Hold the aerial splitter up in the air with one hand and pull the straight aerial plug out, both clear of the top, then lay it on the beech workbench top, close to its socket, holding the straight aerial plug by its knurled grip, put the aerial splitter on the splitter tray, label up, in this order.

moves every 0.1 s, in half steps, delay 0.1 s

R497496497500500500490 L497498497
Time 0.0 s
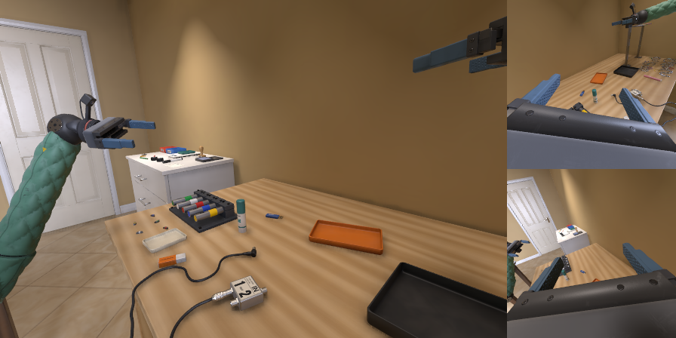C512 R576484354472507596596500528110e556457181 L425506415599510493490534406110e322605368

R489498497499502499500
R474500495496508499500
R453504491493514499500 L497496500
R435508488487522499500
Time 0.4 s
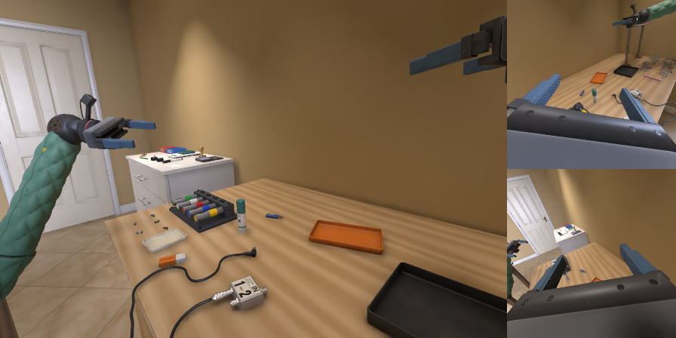C512 R573484353475509596597501525100e555457180 L425506414599510493490534406110e322605368

R420514485484526499500
R413520481482530499500
R416528484480532501500
R423534488477532501500
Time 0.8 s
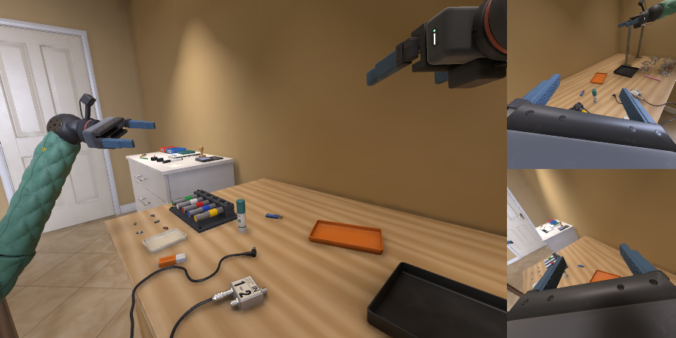C512 R556488350495521598600502505100e550453173 L425506415599510493490534406110e322605369

R432542493477532501500e505480527
R439548498476532502500e518488542
R448554500477530503500e524488559
R455558501477528503500e528482573
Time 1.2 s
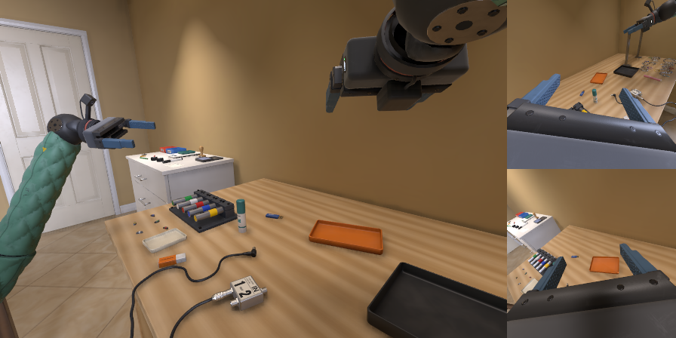C512 R542498350517537591598502480100e550450176 L425506415599510493490534406110e322605369

R458558501478528506500e531486581
R462554503480526506500e541508582
R465554502480524506500e542514587
R468550502482522508500
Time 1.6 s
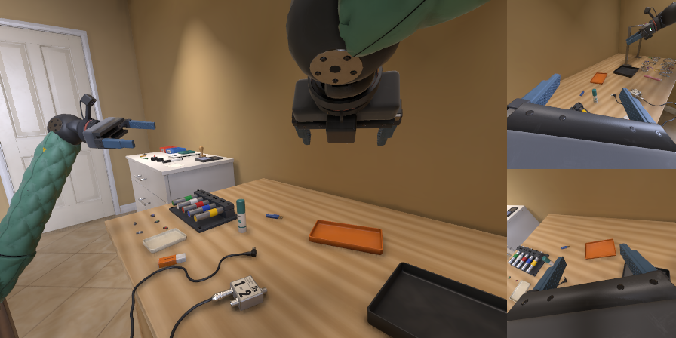C512 R534511351533551579592502461100e555447190 L425506415599510493490534406110e322605369

R465550502483520509500e524492591
R460550501483522509500e521492597
R459550500483522509500e510476603
R459548500483522509500e493454609
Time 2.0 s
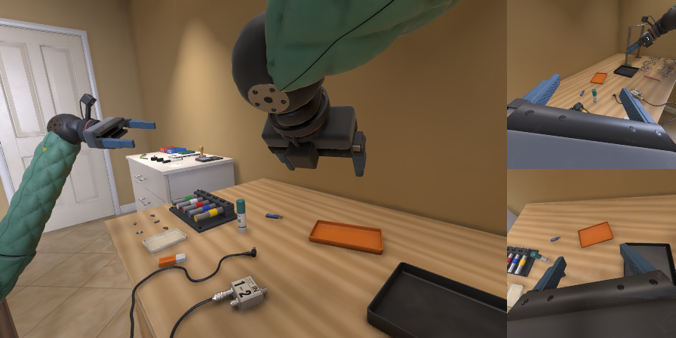C512 R527523351541563566584502446100e561447208 L425506415599510493490534406110e322605369

R452552499483524512500e481442619
R442556497482526513500e474444629
R436560498482528516500
R433560498481528518500
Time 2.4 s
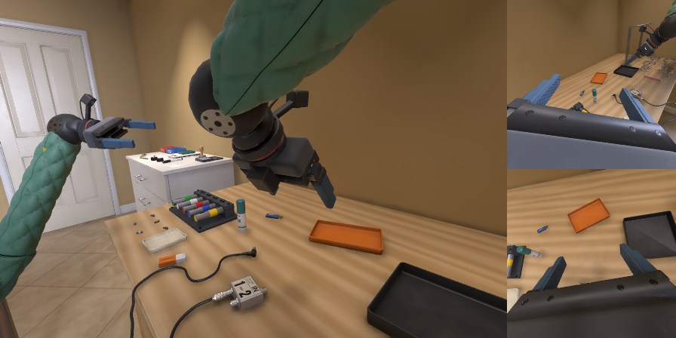C512 R516535351546574549572501431100e557435232 L425506415599510493490534406110e322605369

R433562498484530517500
R433562498486530517500
R442562497491528516500e498528613
R455560496493528513500e524570597
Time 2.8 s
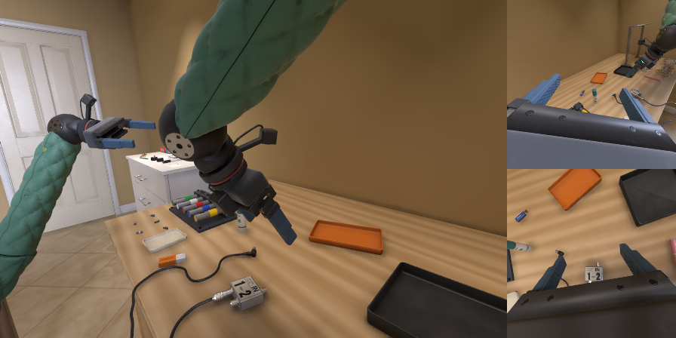C512 R502549351545585529555500416100e550428259 L425506415599510493490534406110e322604369

R473550494496522507500e536580570
R486538495499516504500e520556552
R493518496499508501500e505524532
hold
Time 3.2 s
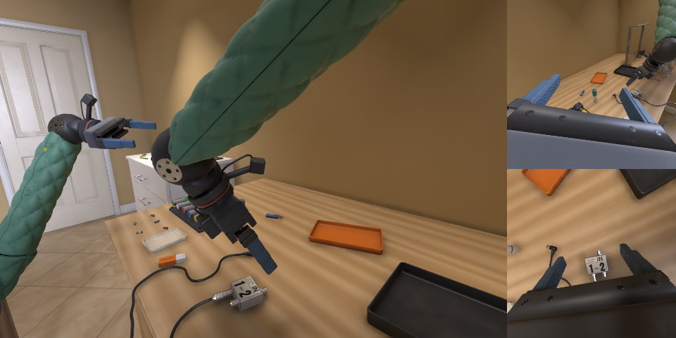C512 R497560351544587520542500409100e555441274 L425506415599510493490534406110e322604369

R496498499500500500500
hold
R500498500500500500492
R499508499503500497500
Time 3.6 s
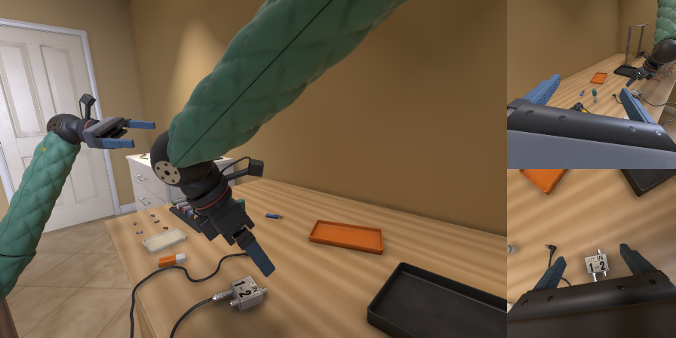C512 R497560351544587520541500409100e555442275 L425506415599510493490534406110e322604369

R494524497504500493480
R493544496505498489500e486522564
R493558496505498486500e505560571
R496556496504500490500e513570559
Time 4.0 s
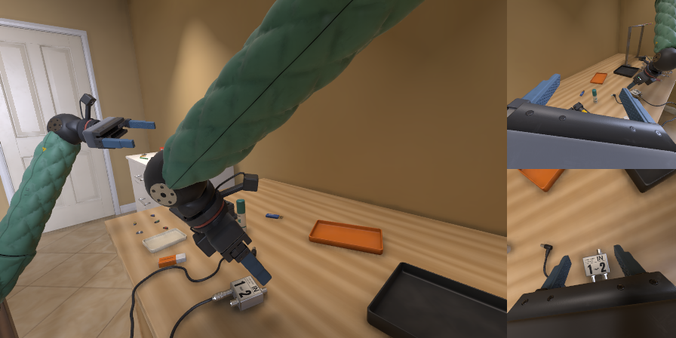C512 R496567350549584523542500409080e553443282 L425506415599510493490534406110e322604369

R497544497e506546544
R499528499501500499500e498524531
R499518499e498518523
R497510500
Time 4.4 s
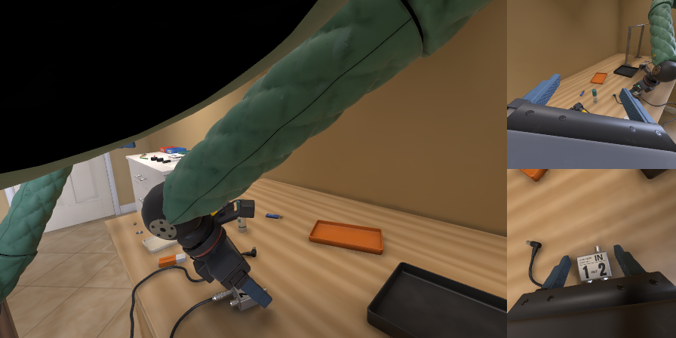C512 R496577350552582524541500409080e555453290 L425506415599510493490534406110e322604369

hold
hold
R499496499500500500460
R499496499501500499460
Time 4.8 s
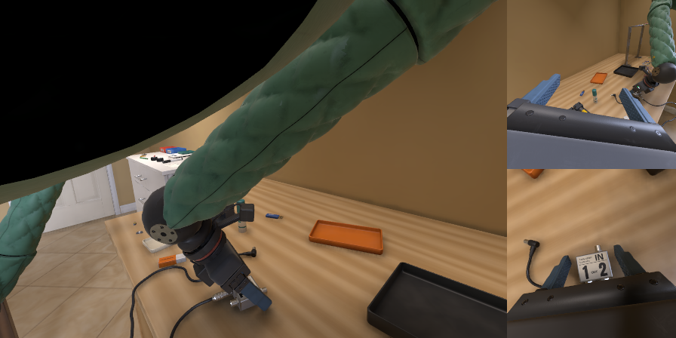C512 R496578350552582524542500409080e555454292 L425506415599510493490534406110e322604369

R499496499501500499460
R499496499500500500460
R499496499500500500490
R499496499500500500490
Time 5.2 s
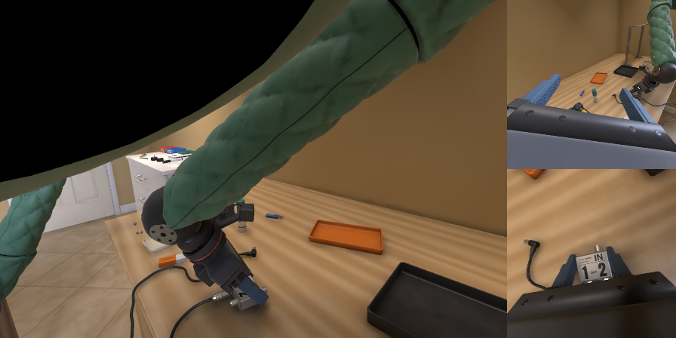C512 R496578350552582524542500409054e555454292 L425506415599510493490534406110e322604369

R497498497500500500490
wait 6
R499496499
R497494497
hold
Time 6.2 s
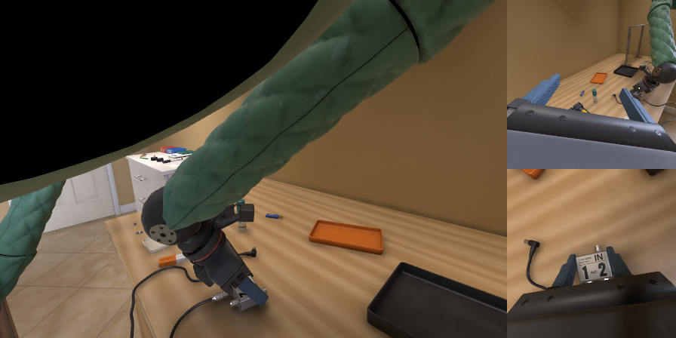C512 R496578350552582524542500409054e555454292 L425506415599510493490534406110e322604369

hold
R497496500
hold
L497498497500500500460
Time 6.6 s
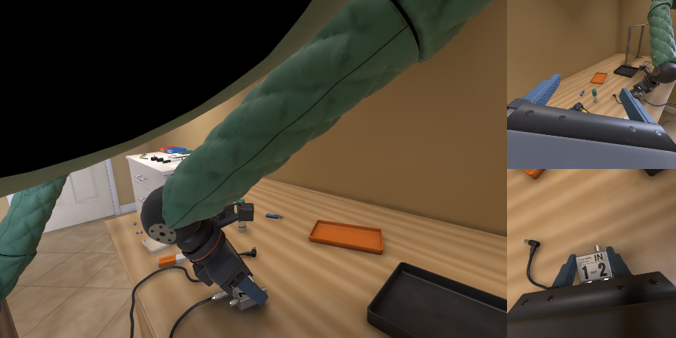C512 R496577350552582524542500409054e555454292 L425506415599510493490534406110e322604369

R500490500 L497498497500500500460
R504480504 L499496499500500500460
R509466511 L499496499500500500460
R515452517 L496496499501500499460
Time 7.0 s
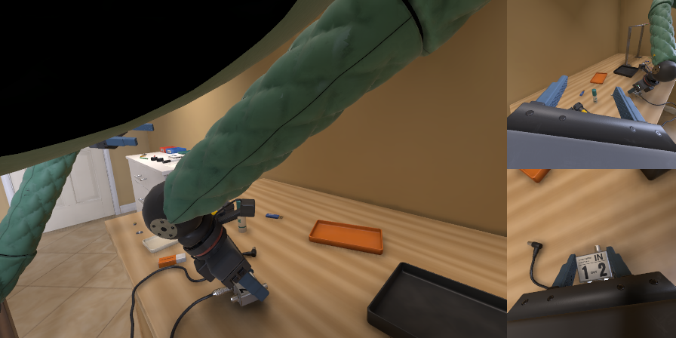C512 R497575351552582524542500409054e555453290 L425506415599510493490534406074e322604369

R521444525507494501500e517490450 L496498499501500499463
R525442532517490502500
R524456533524486506500
R518470531527482509500
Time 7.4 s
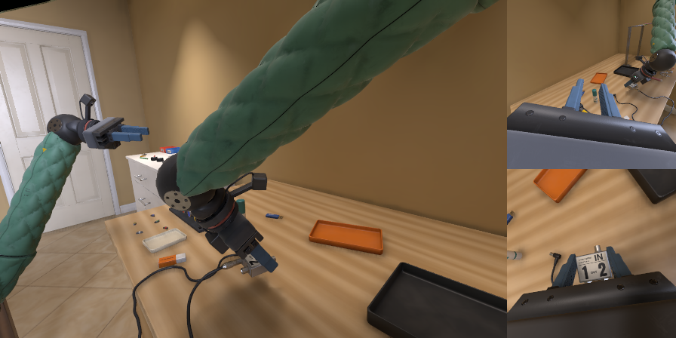C512 R502564357549581533546508412054e558450279 L425506415599510493490534407030e322605369

R512480528529480513500
R511482527526480516500
R509482525525478521500
R511482524523478522500e544578407
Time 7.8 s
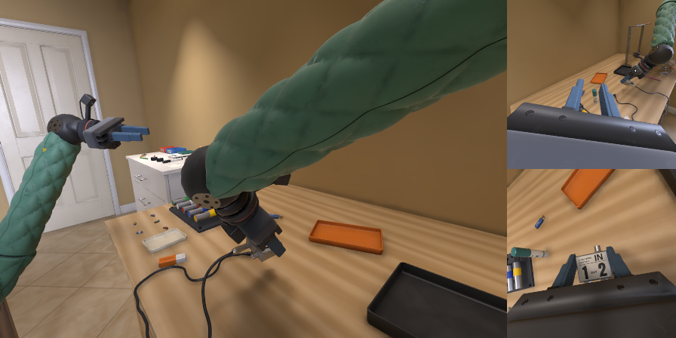C512 R505560363535577554556530422054e567458261 L425506415599510493490534407030e322605369

R509484522519480524500e539576413
R508484521516480526500
R506484520514480529500
R506484520511480529500
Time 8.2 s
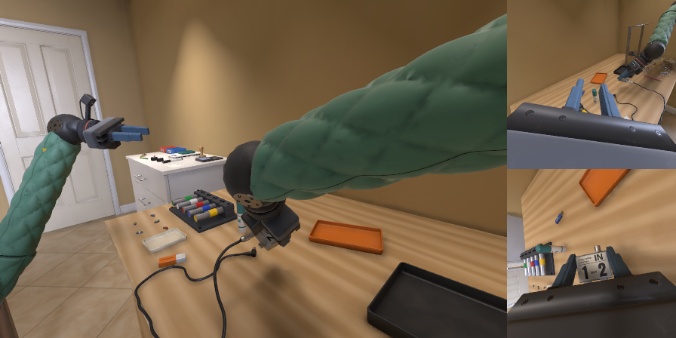C512 R507558368512573568559550437054e575474241 L425506415599510493490534407030e322605369

R506484517508480527500
R505486513505484524500
R502486510503486520500
R502490507503490514500
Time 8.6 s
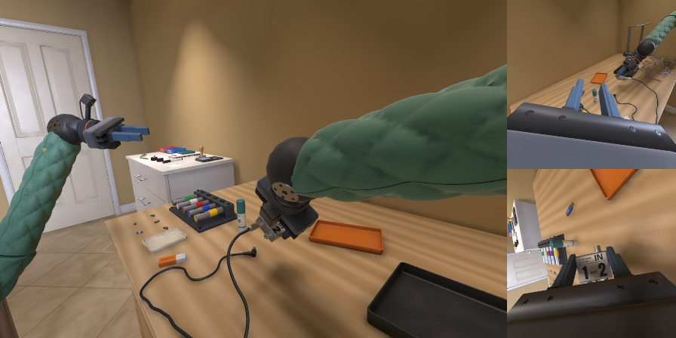C512 R509555372489569571556564447054e577483229 L425506415599510493490534407030e322605369

R500492503502496507500
hold
hold
hold
hold
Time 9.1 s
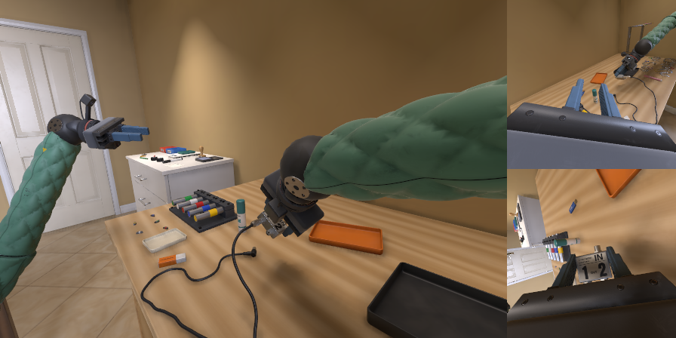C512 R509554373483568572554567449054e577484227 L425506415599510493490534407030e322605369

hold
L494494497
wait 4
L501496496499500501500
L507496493497500503500
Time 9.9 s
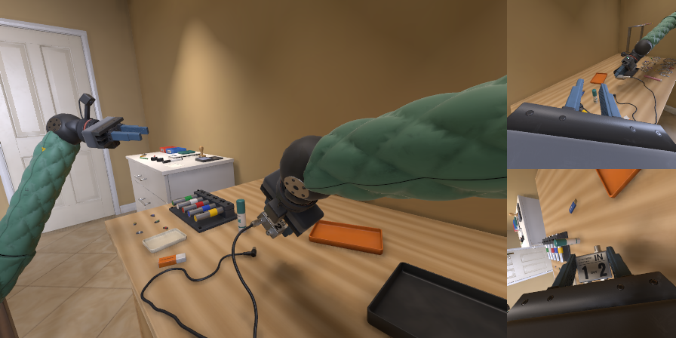C512 R509554373483568572555567449054e577484227 L425506414599510493490534407030e322605369

L517496488494500503500
L525496482492500506500
L535494478489500509500
L543494472486500512500
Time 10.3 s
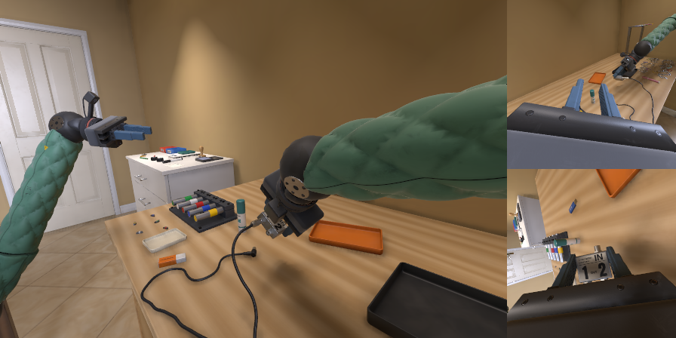C512 R509554373484568572554567449054e577484227 L428505412599513493489530405030e323603370

L549496466485500513500
L555496462482498516500e521470525
L561498456479496516500e521466528
L561500453479496519500e522464529
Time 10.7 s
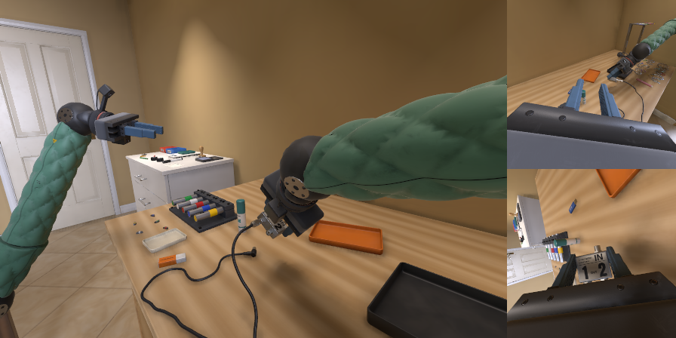C512 R509554373484568572554567449054e577484227 L440505406597522491487517402030e327598375

L565504449478494520500e528462529
L568504446478490520500e529456530
L569508441477486522500e531454532
L568510440478484523500e532450533
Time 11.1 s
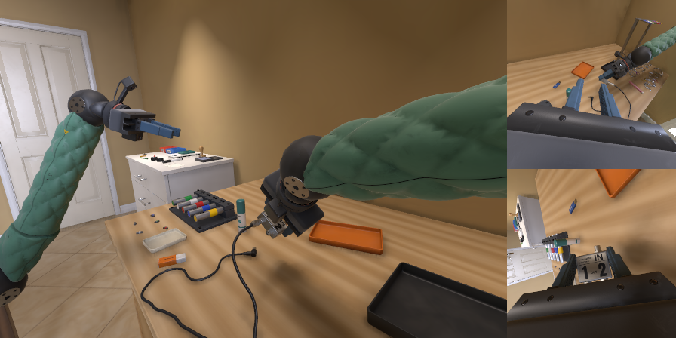C512 R509554373484568572554567449054e577484227 L454506395594534491491500400030e332589381

L563514439479482522500e531448532
L560518439479480522500e529446530
L558522439481478520500e531444529
L553526440482474519500e533442526
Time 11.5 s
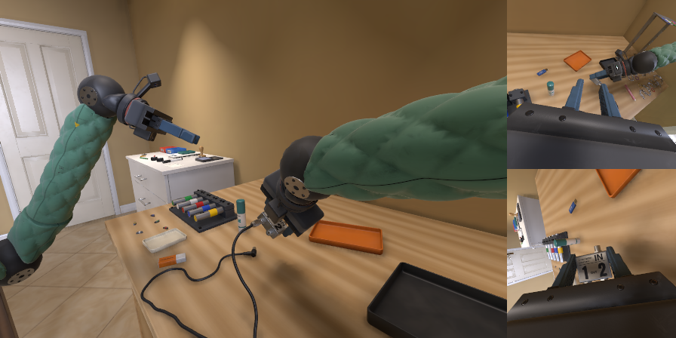C512 R509554373484568572554567449054e577484227 L469510382587549497506483402030e339578388

L549530442482472519500e530440526
L544532445484470517500e529438525
L537534449488468513500e526440522
L533536454489466512500e527440520
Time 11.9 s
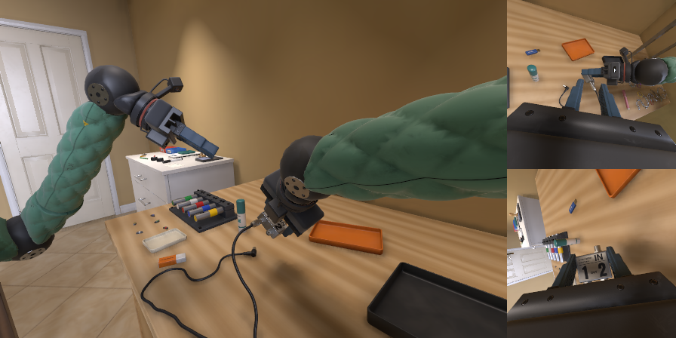C512 R509554373484568572554567449054e577484227 L480517371579560507528473408030e345565394

L529536458490466507500e526440519
L523534464492468506500e523442516
L518536470493468504500e523444513
L513534474494470500500e520446511
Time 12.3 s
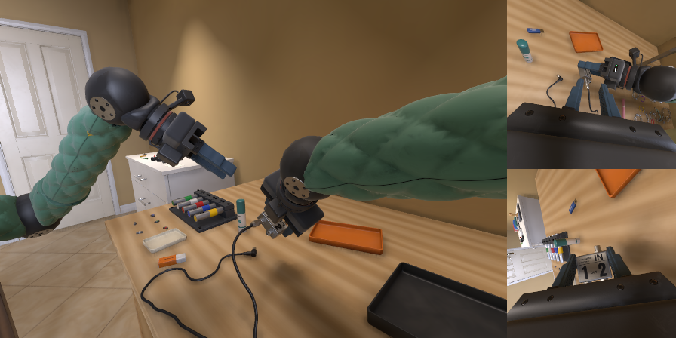C512 R509554373484568572554567449054e577484227 L487526362572566521552469420030e350551398

L509532479496472499500e514452511
L505528483497472497500e517454508
L502528486497474497500e516458507
L501526487498478496500e516462504
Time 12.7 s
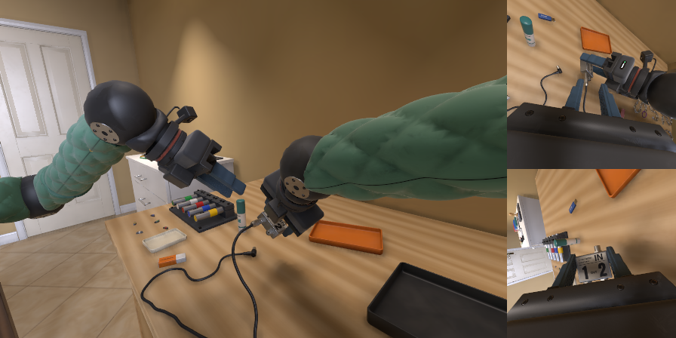C512 R509554373484568572554567449054e577484227 L490533357566567534568467435030e354540401

L500520492498482496500e510468504
L498518496500482494500e513472501
L497516497501484496500e509476503
L497512497500490497500e508484500
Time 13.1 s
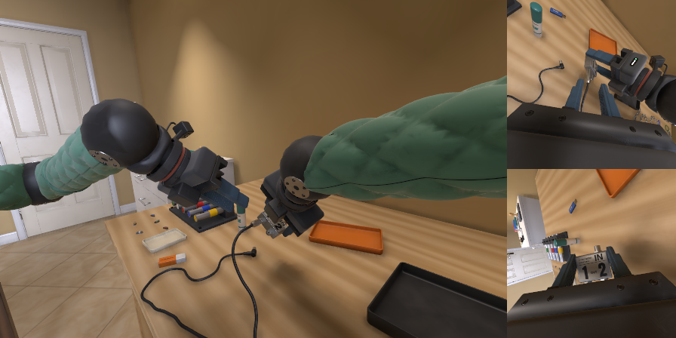C512 R509554373484568572554567449054e577484227 L490539356562565543576463446030e356532402

L497506497500492497500e503484503
L497504497500494497500
hold
hold
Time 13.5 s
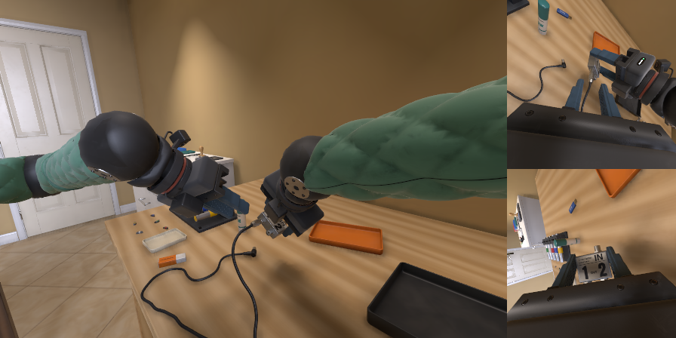C512 R509554373484568572554567449054e577484227 L490541356561563548578462451030e357528402

hold
L506506505500500500494
L515516514
L523524519500502500500
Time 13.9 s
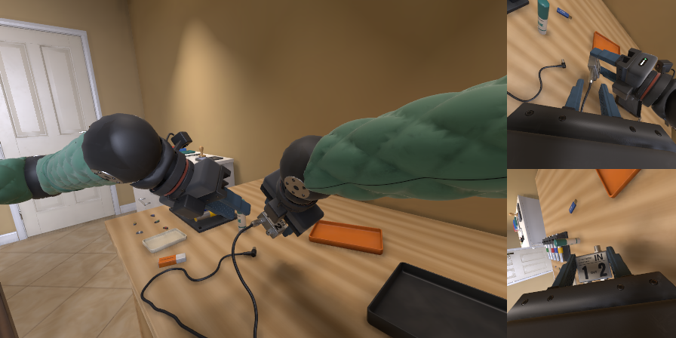C512 R509554373484568572555567449054e577484227 L491542356561564548578462451030e357529402

L527526520
L522522518e506512497
L514514511
L512508508
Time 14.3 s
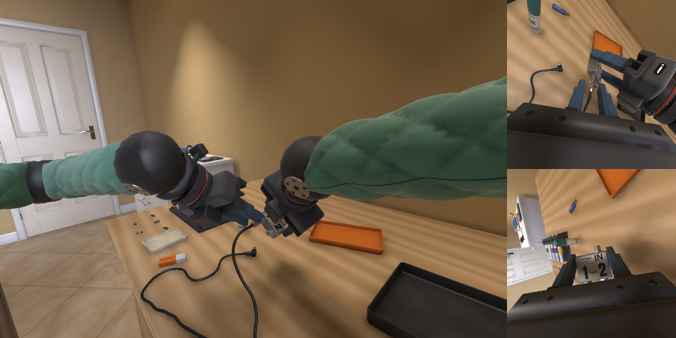C512 R509554373483568572554567449054e577484227 L497548361561564547578462451024e358532401

L509508505
hold
hold
L497496500500500500476
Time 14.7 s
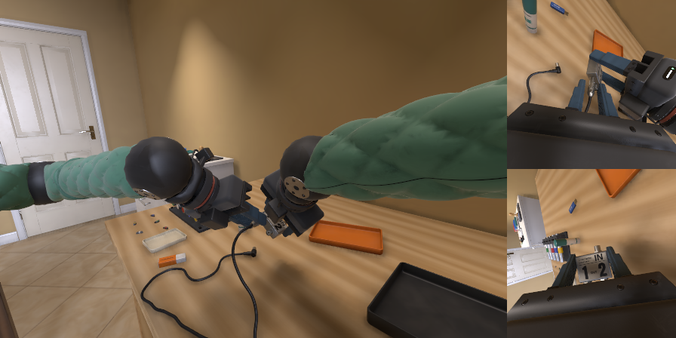C512 R509554373483568572554567449054e577484227 L499550362561564547578462450024e359532401

hold
hold
hold
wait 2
L494496495
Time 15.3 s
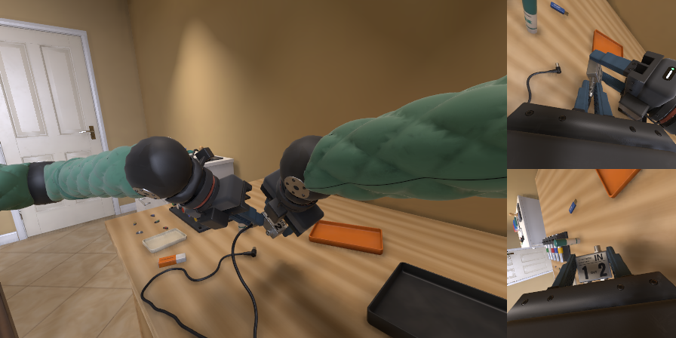C512 R509554373484568572554567449054e577484227 L499550362561564547578462450011e359532401

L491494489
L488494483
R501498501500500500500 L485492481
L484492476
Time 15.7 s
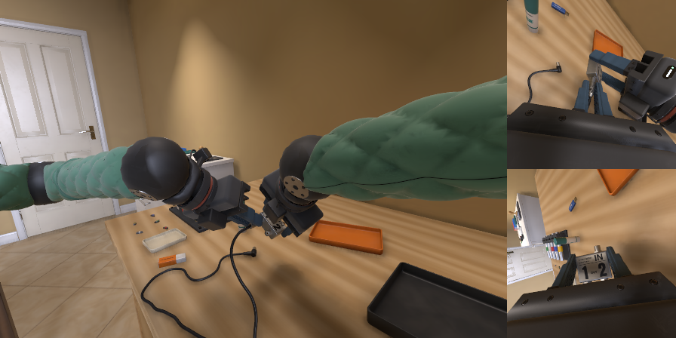C512 R508554372482568571555567450054e577484227 L498550361561563548578462451011e359533401

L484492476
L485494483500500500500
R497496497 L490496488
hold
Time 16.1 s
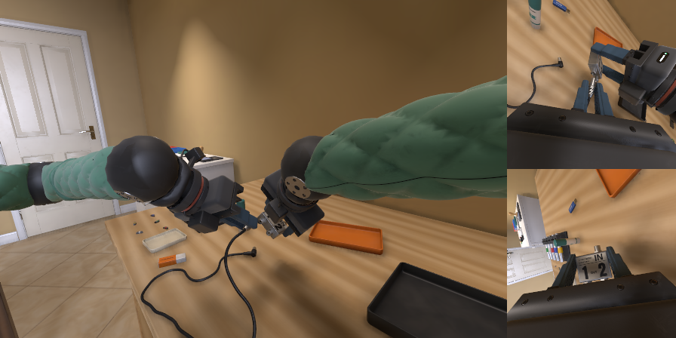C512 R509555373483568571555567449054e577484227 L495549357561563547578462450013e359533401

hold
hold
R513496498e500508500 L504506504
R530496498e502518486 L513518510501502501500
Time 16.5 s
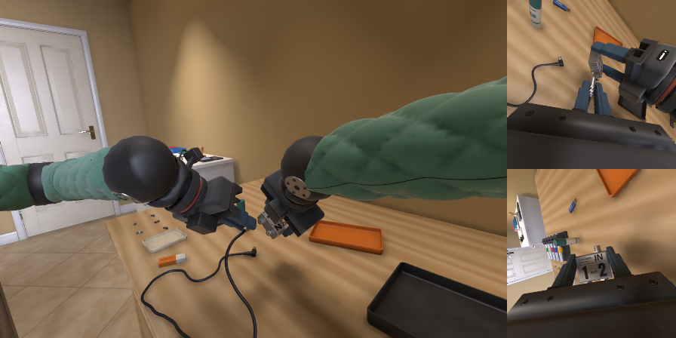C512 R509554373483568571555567449054e577484227 L495549357561563547578462450011e359533401

R548496496e502528474 L519532512506508503500
R559496495 L520540514510514504500
R552496494 L513538510514520505500e489500503
R537496496 L506528503517526505500e485490505
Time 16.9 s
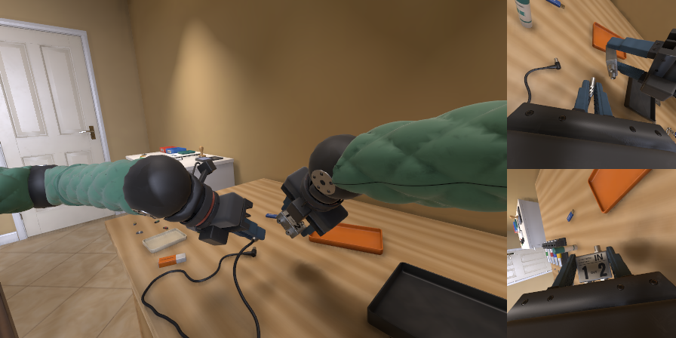C512 R519555372483568571555567450054e578491220 L499556359562563547576466445011e359534401

R518496498 L501524499519528507500e483484506
R504496498 L501522499520528508500
L501522499520528508500
L501524499520528508500
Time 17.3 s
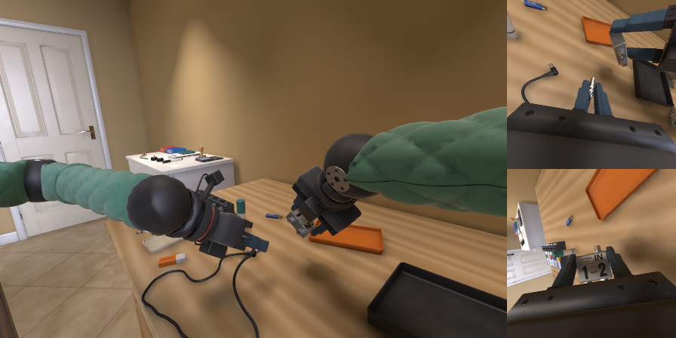C512 R524554372483568571555567449054e578494217 L500563360568560542563480425011e356531402

L501524499520528508500
L501524499520526505500
L500532497516522504500e492494503
L499538499513518504500
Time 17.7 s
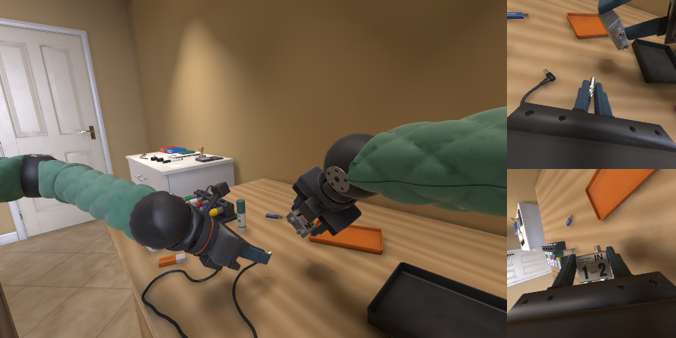C512 R524554372483568571555567449054e578494217 L501569360573558536548495412011e353528403

L500532500509510503500
L499526499
L499518499
L497512497
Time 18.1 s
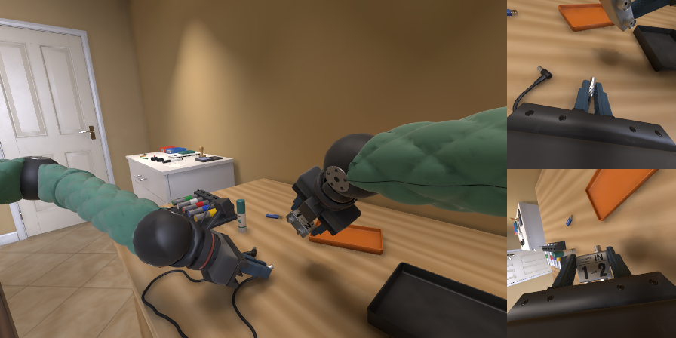C512 R524554372483568571555567449054e578494217 L501576360575557534542500409011e352529403

L499504499
L499500499
hold
hold
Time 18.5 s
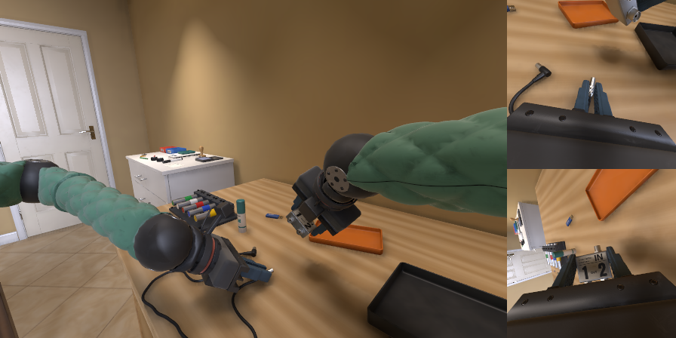C512 R524554372483568571555567449054e578495217 L501577360575557534542500409011e352531403

L499496499500500500521
hold
hold
hold
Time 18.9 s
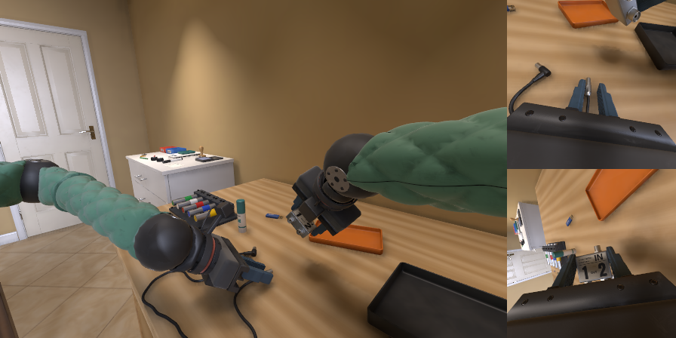C512 R524554372483568571555567449054e578495217 L502577360574557534542500409032e352531403

hold
hold
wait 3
R503496503500500494500 L494488497e501490501
R510496507500500489500 L490476496e497486503
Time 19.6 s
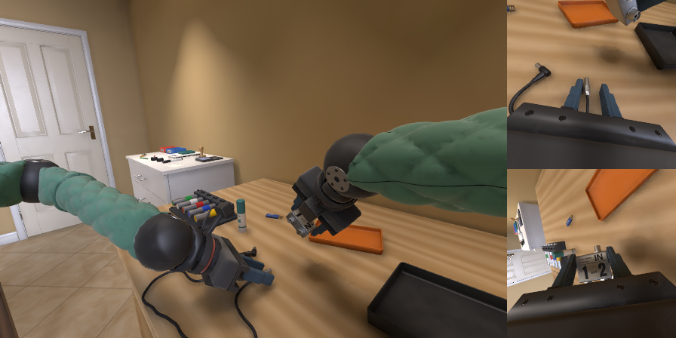C512 R524554372483568571555567449054e578495217 L502577360574557534542500409032e352531403

R516496512498502484500 L483460495e493476504
R522496518498502479500 L476448494e485466508
R529494525496502472500 L462432497e472454509
R533494529493500466500 L449428499e456452511
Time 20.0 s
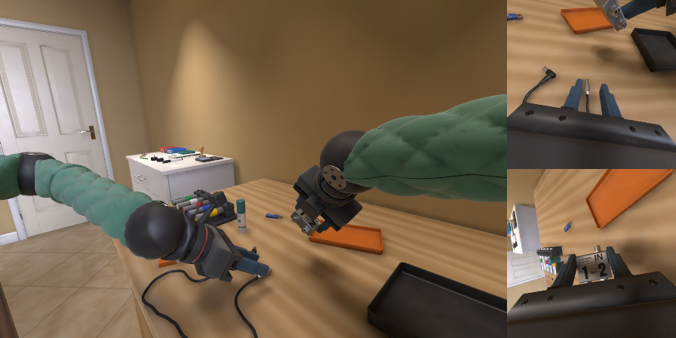C512 R528555375491570571561560448054e578488221 L498570359575557534542500409032e350525404

R535494530491500466500 L441430502e447456510
R536496529489500468500 L443436502500500500540e449460507
R539496529486500468500 L453448503500500500540e458470504
R539496529484500468500 L468464502500500500540
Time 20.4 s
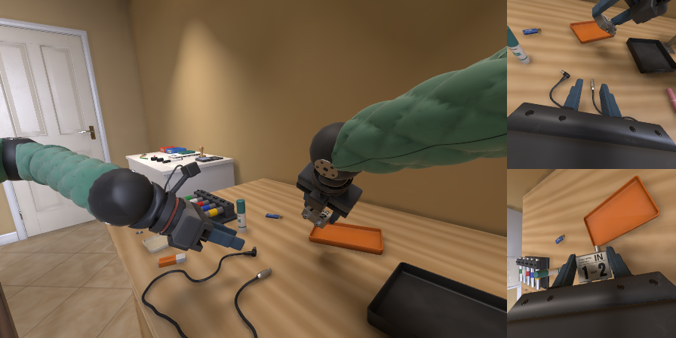C512 R536554381508574566574540445054e575473233 L487556359575557534542500409032e339515406

R538496530481498471500e467428587 L483482500500500500540
R541498533478498471500e463434589 L492492500500500500537
R543510536478500477500
R545526540481502479500
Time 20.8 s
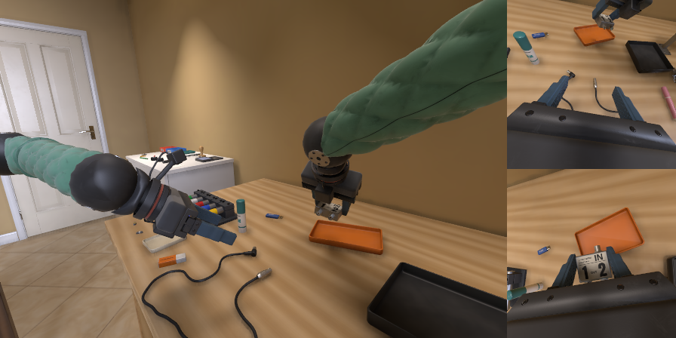C512 R545555388525579555581515443054e569457249 L483552360575557534542500409090e335512406

R544542538485504486500
R536550531493508493500
R525542521
R514526511501506499500
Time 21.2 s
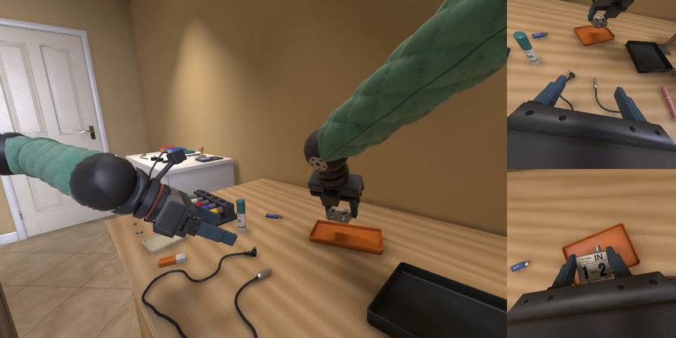C512 R554563397534582546580500439054e563452266 L483552360575557534542500409090e335512406

R504510504
hold
hold
hold
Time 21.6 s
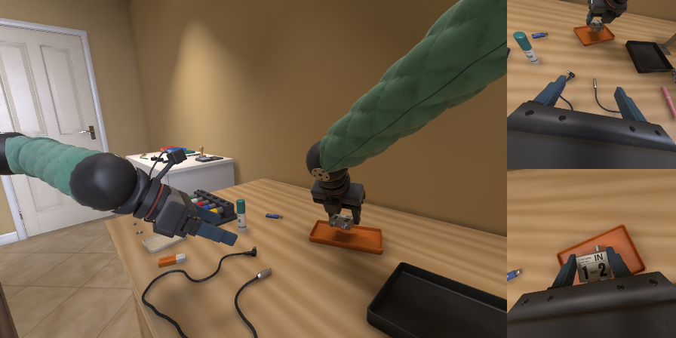C512 R556568399536582545578500437054e563454270 L483551360575557534542500409090e335512406

hold
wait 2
R500494497 L500498497
hold
hold
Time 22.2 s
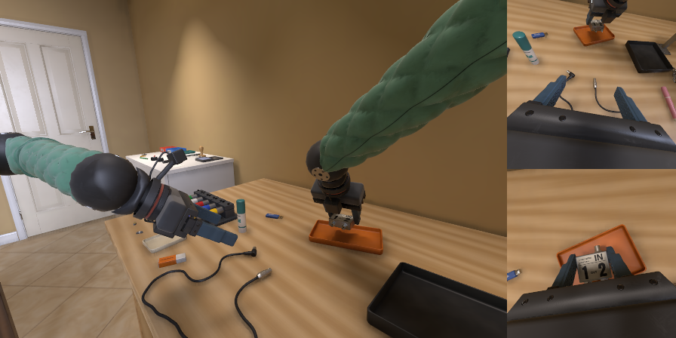C512 R556568399536582545578500437054e563454270 L483552360575557534542500409090e335512406

hold
R494510500500496500500
R490524502497494500500
R492530503499494499500e502524530
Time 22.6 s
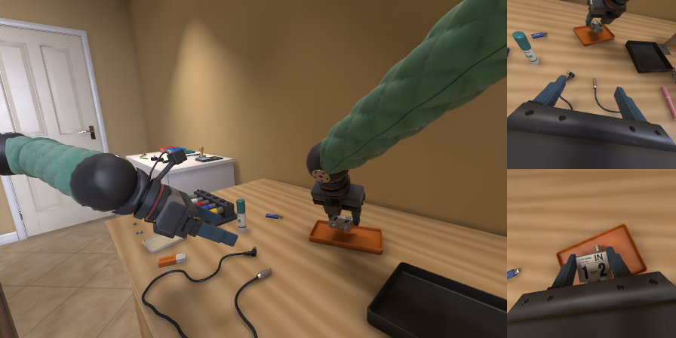C512 R556570399535582545579500439054e563454270 L483552360575557534542500409090e335512406

R493528502500496500500
R496524499 L499496499
R496512499
R497504497
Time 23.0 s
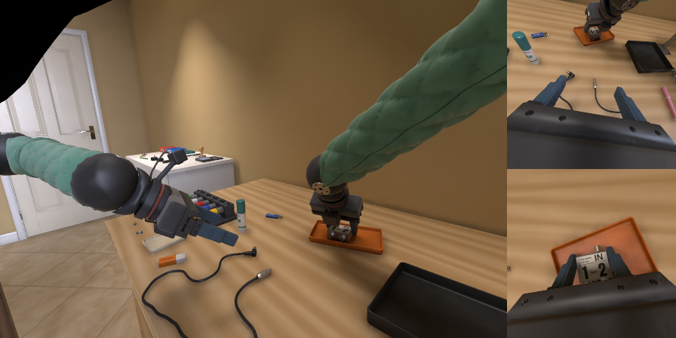C512 R555576399534582546580500440054e564458273 L483552360575557534542500409090e335512406

Le499496501
hold
hold
R499496499500500500512
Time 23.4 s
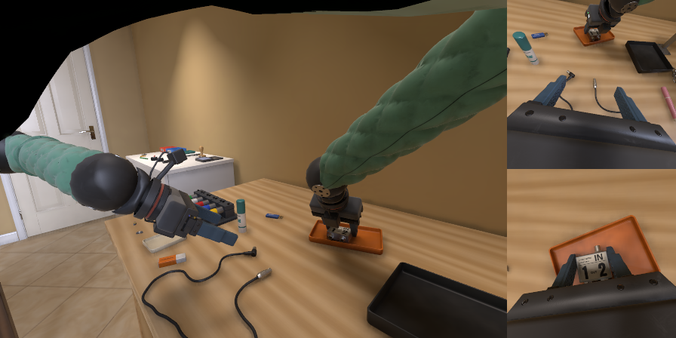C512 R555577399534582546580500441054e564458273 L483551360575557534542500409090e335511406

hold
hold
hold
R497494497
R497486497
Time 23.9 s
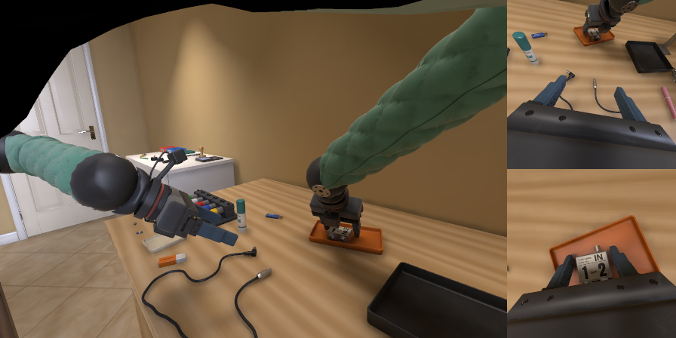C512 R555577399534582546580500441066e564458273 L483551360575557534542500409090e335511406

R497476497
R494458495
R491440492
R485420483
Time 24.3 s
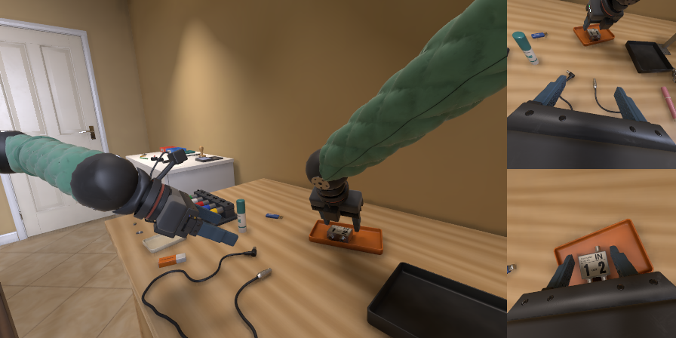C512 R554571399534582546580500441066e564456271 L483552360575557534542500409090e335511406

R481406476500500500534e495468465
R479404472e496470460
R481414471e495474468
R484438479e494482480
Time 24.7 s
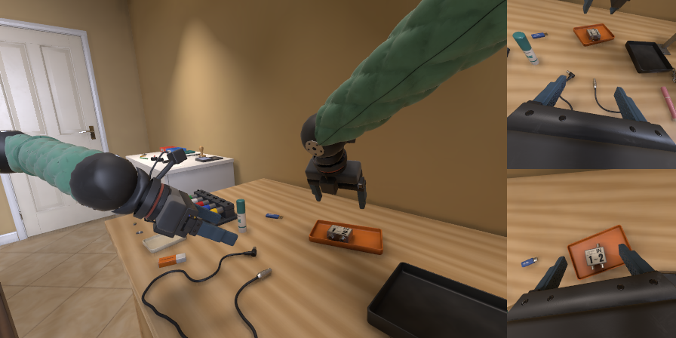C512 R551552394533582546581501441100e563449261 L483551360575557534542500409090e335511406

R488454486
R493476493
hold
R497496497
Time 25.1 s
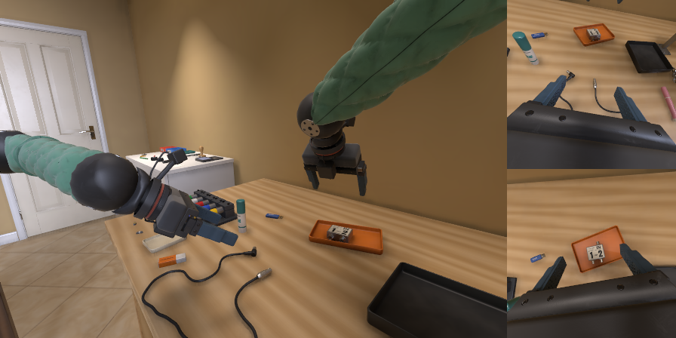C512 R549545391533582546581500441100e562445255 L483551360575557534542500409090e335511406

hold
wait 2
R497496500
hold
R497496500
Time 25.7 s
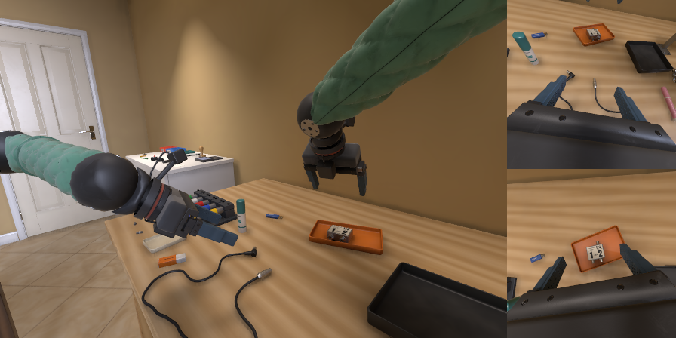C512 R549545391533582546581500441100e562445255 L483551360575557534542500409090e335511406

hold
hold
hold
hold
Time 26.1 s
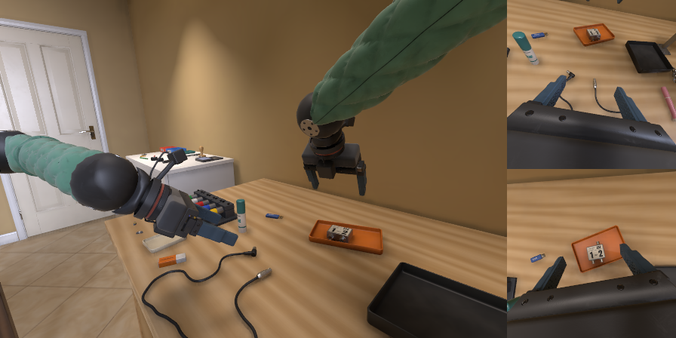C512 R549545392533582546580500441100e562445256 L483551360575557534542500409090e335511406

hold
hold
hold
hold
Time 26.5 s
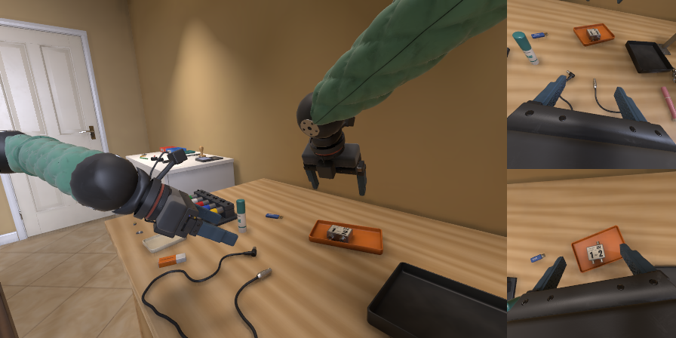C512 R549545392533582546581500441100e562445256 L483551360575557534542500409090e335511406

done
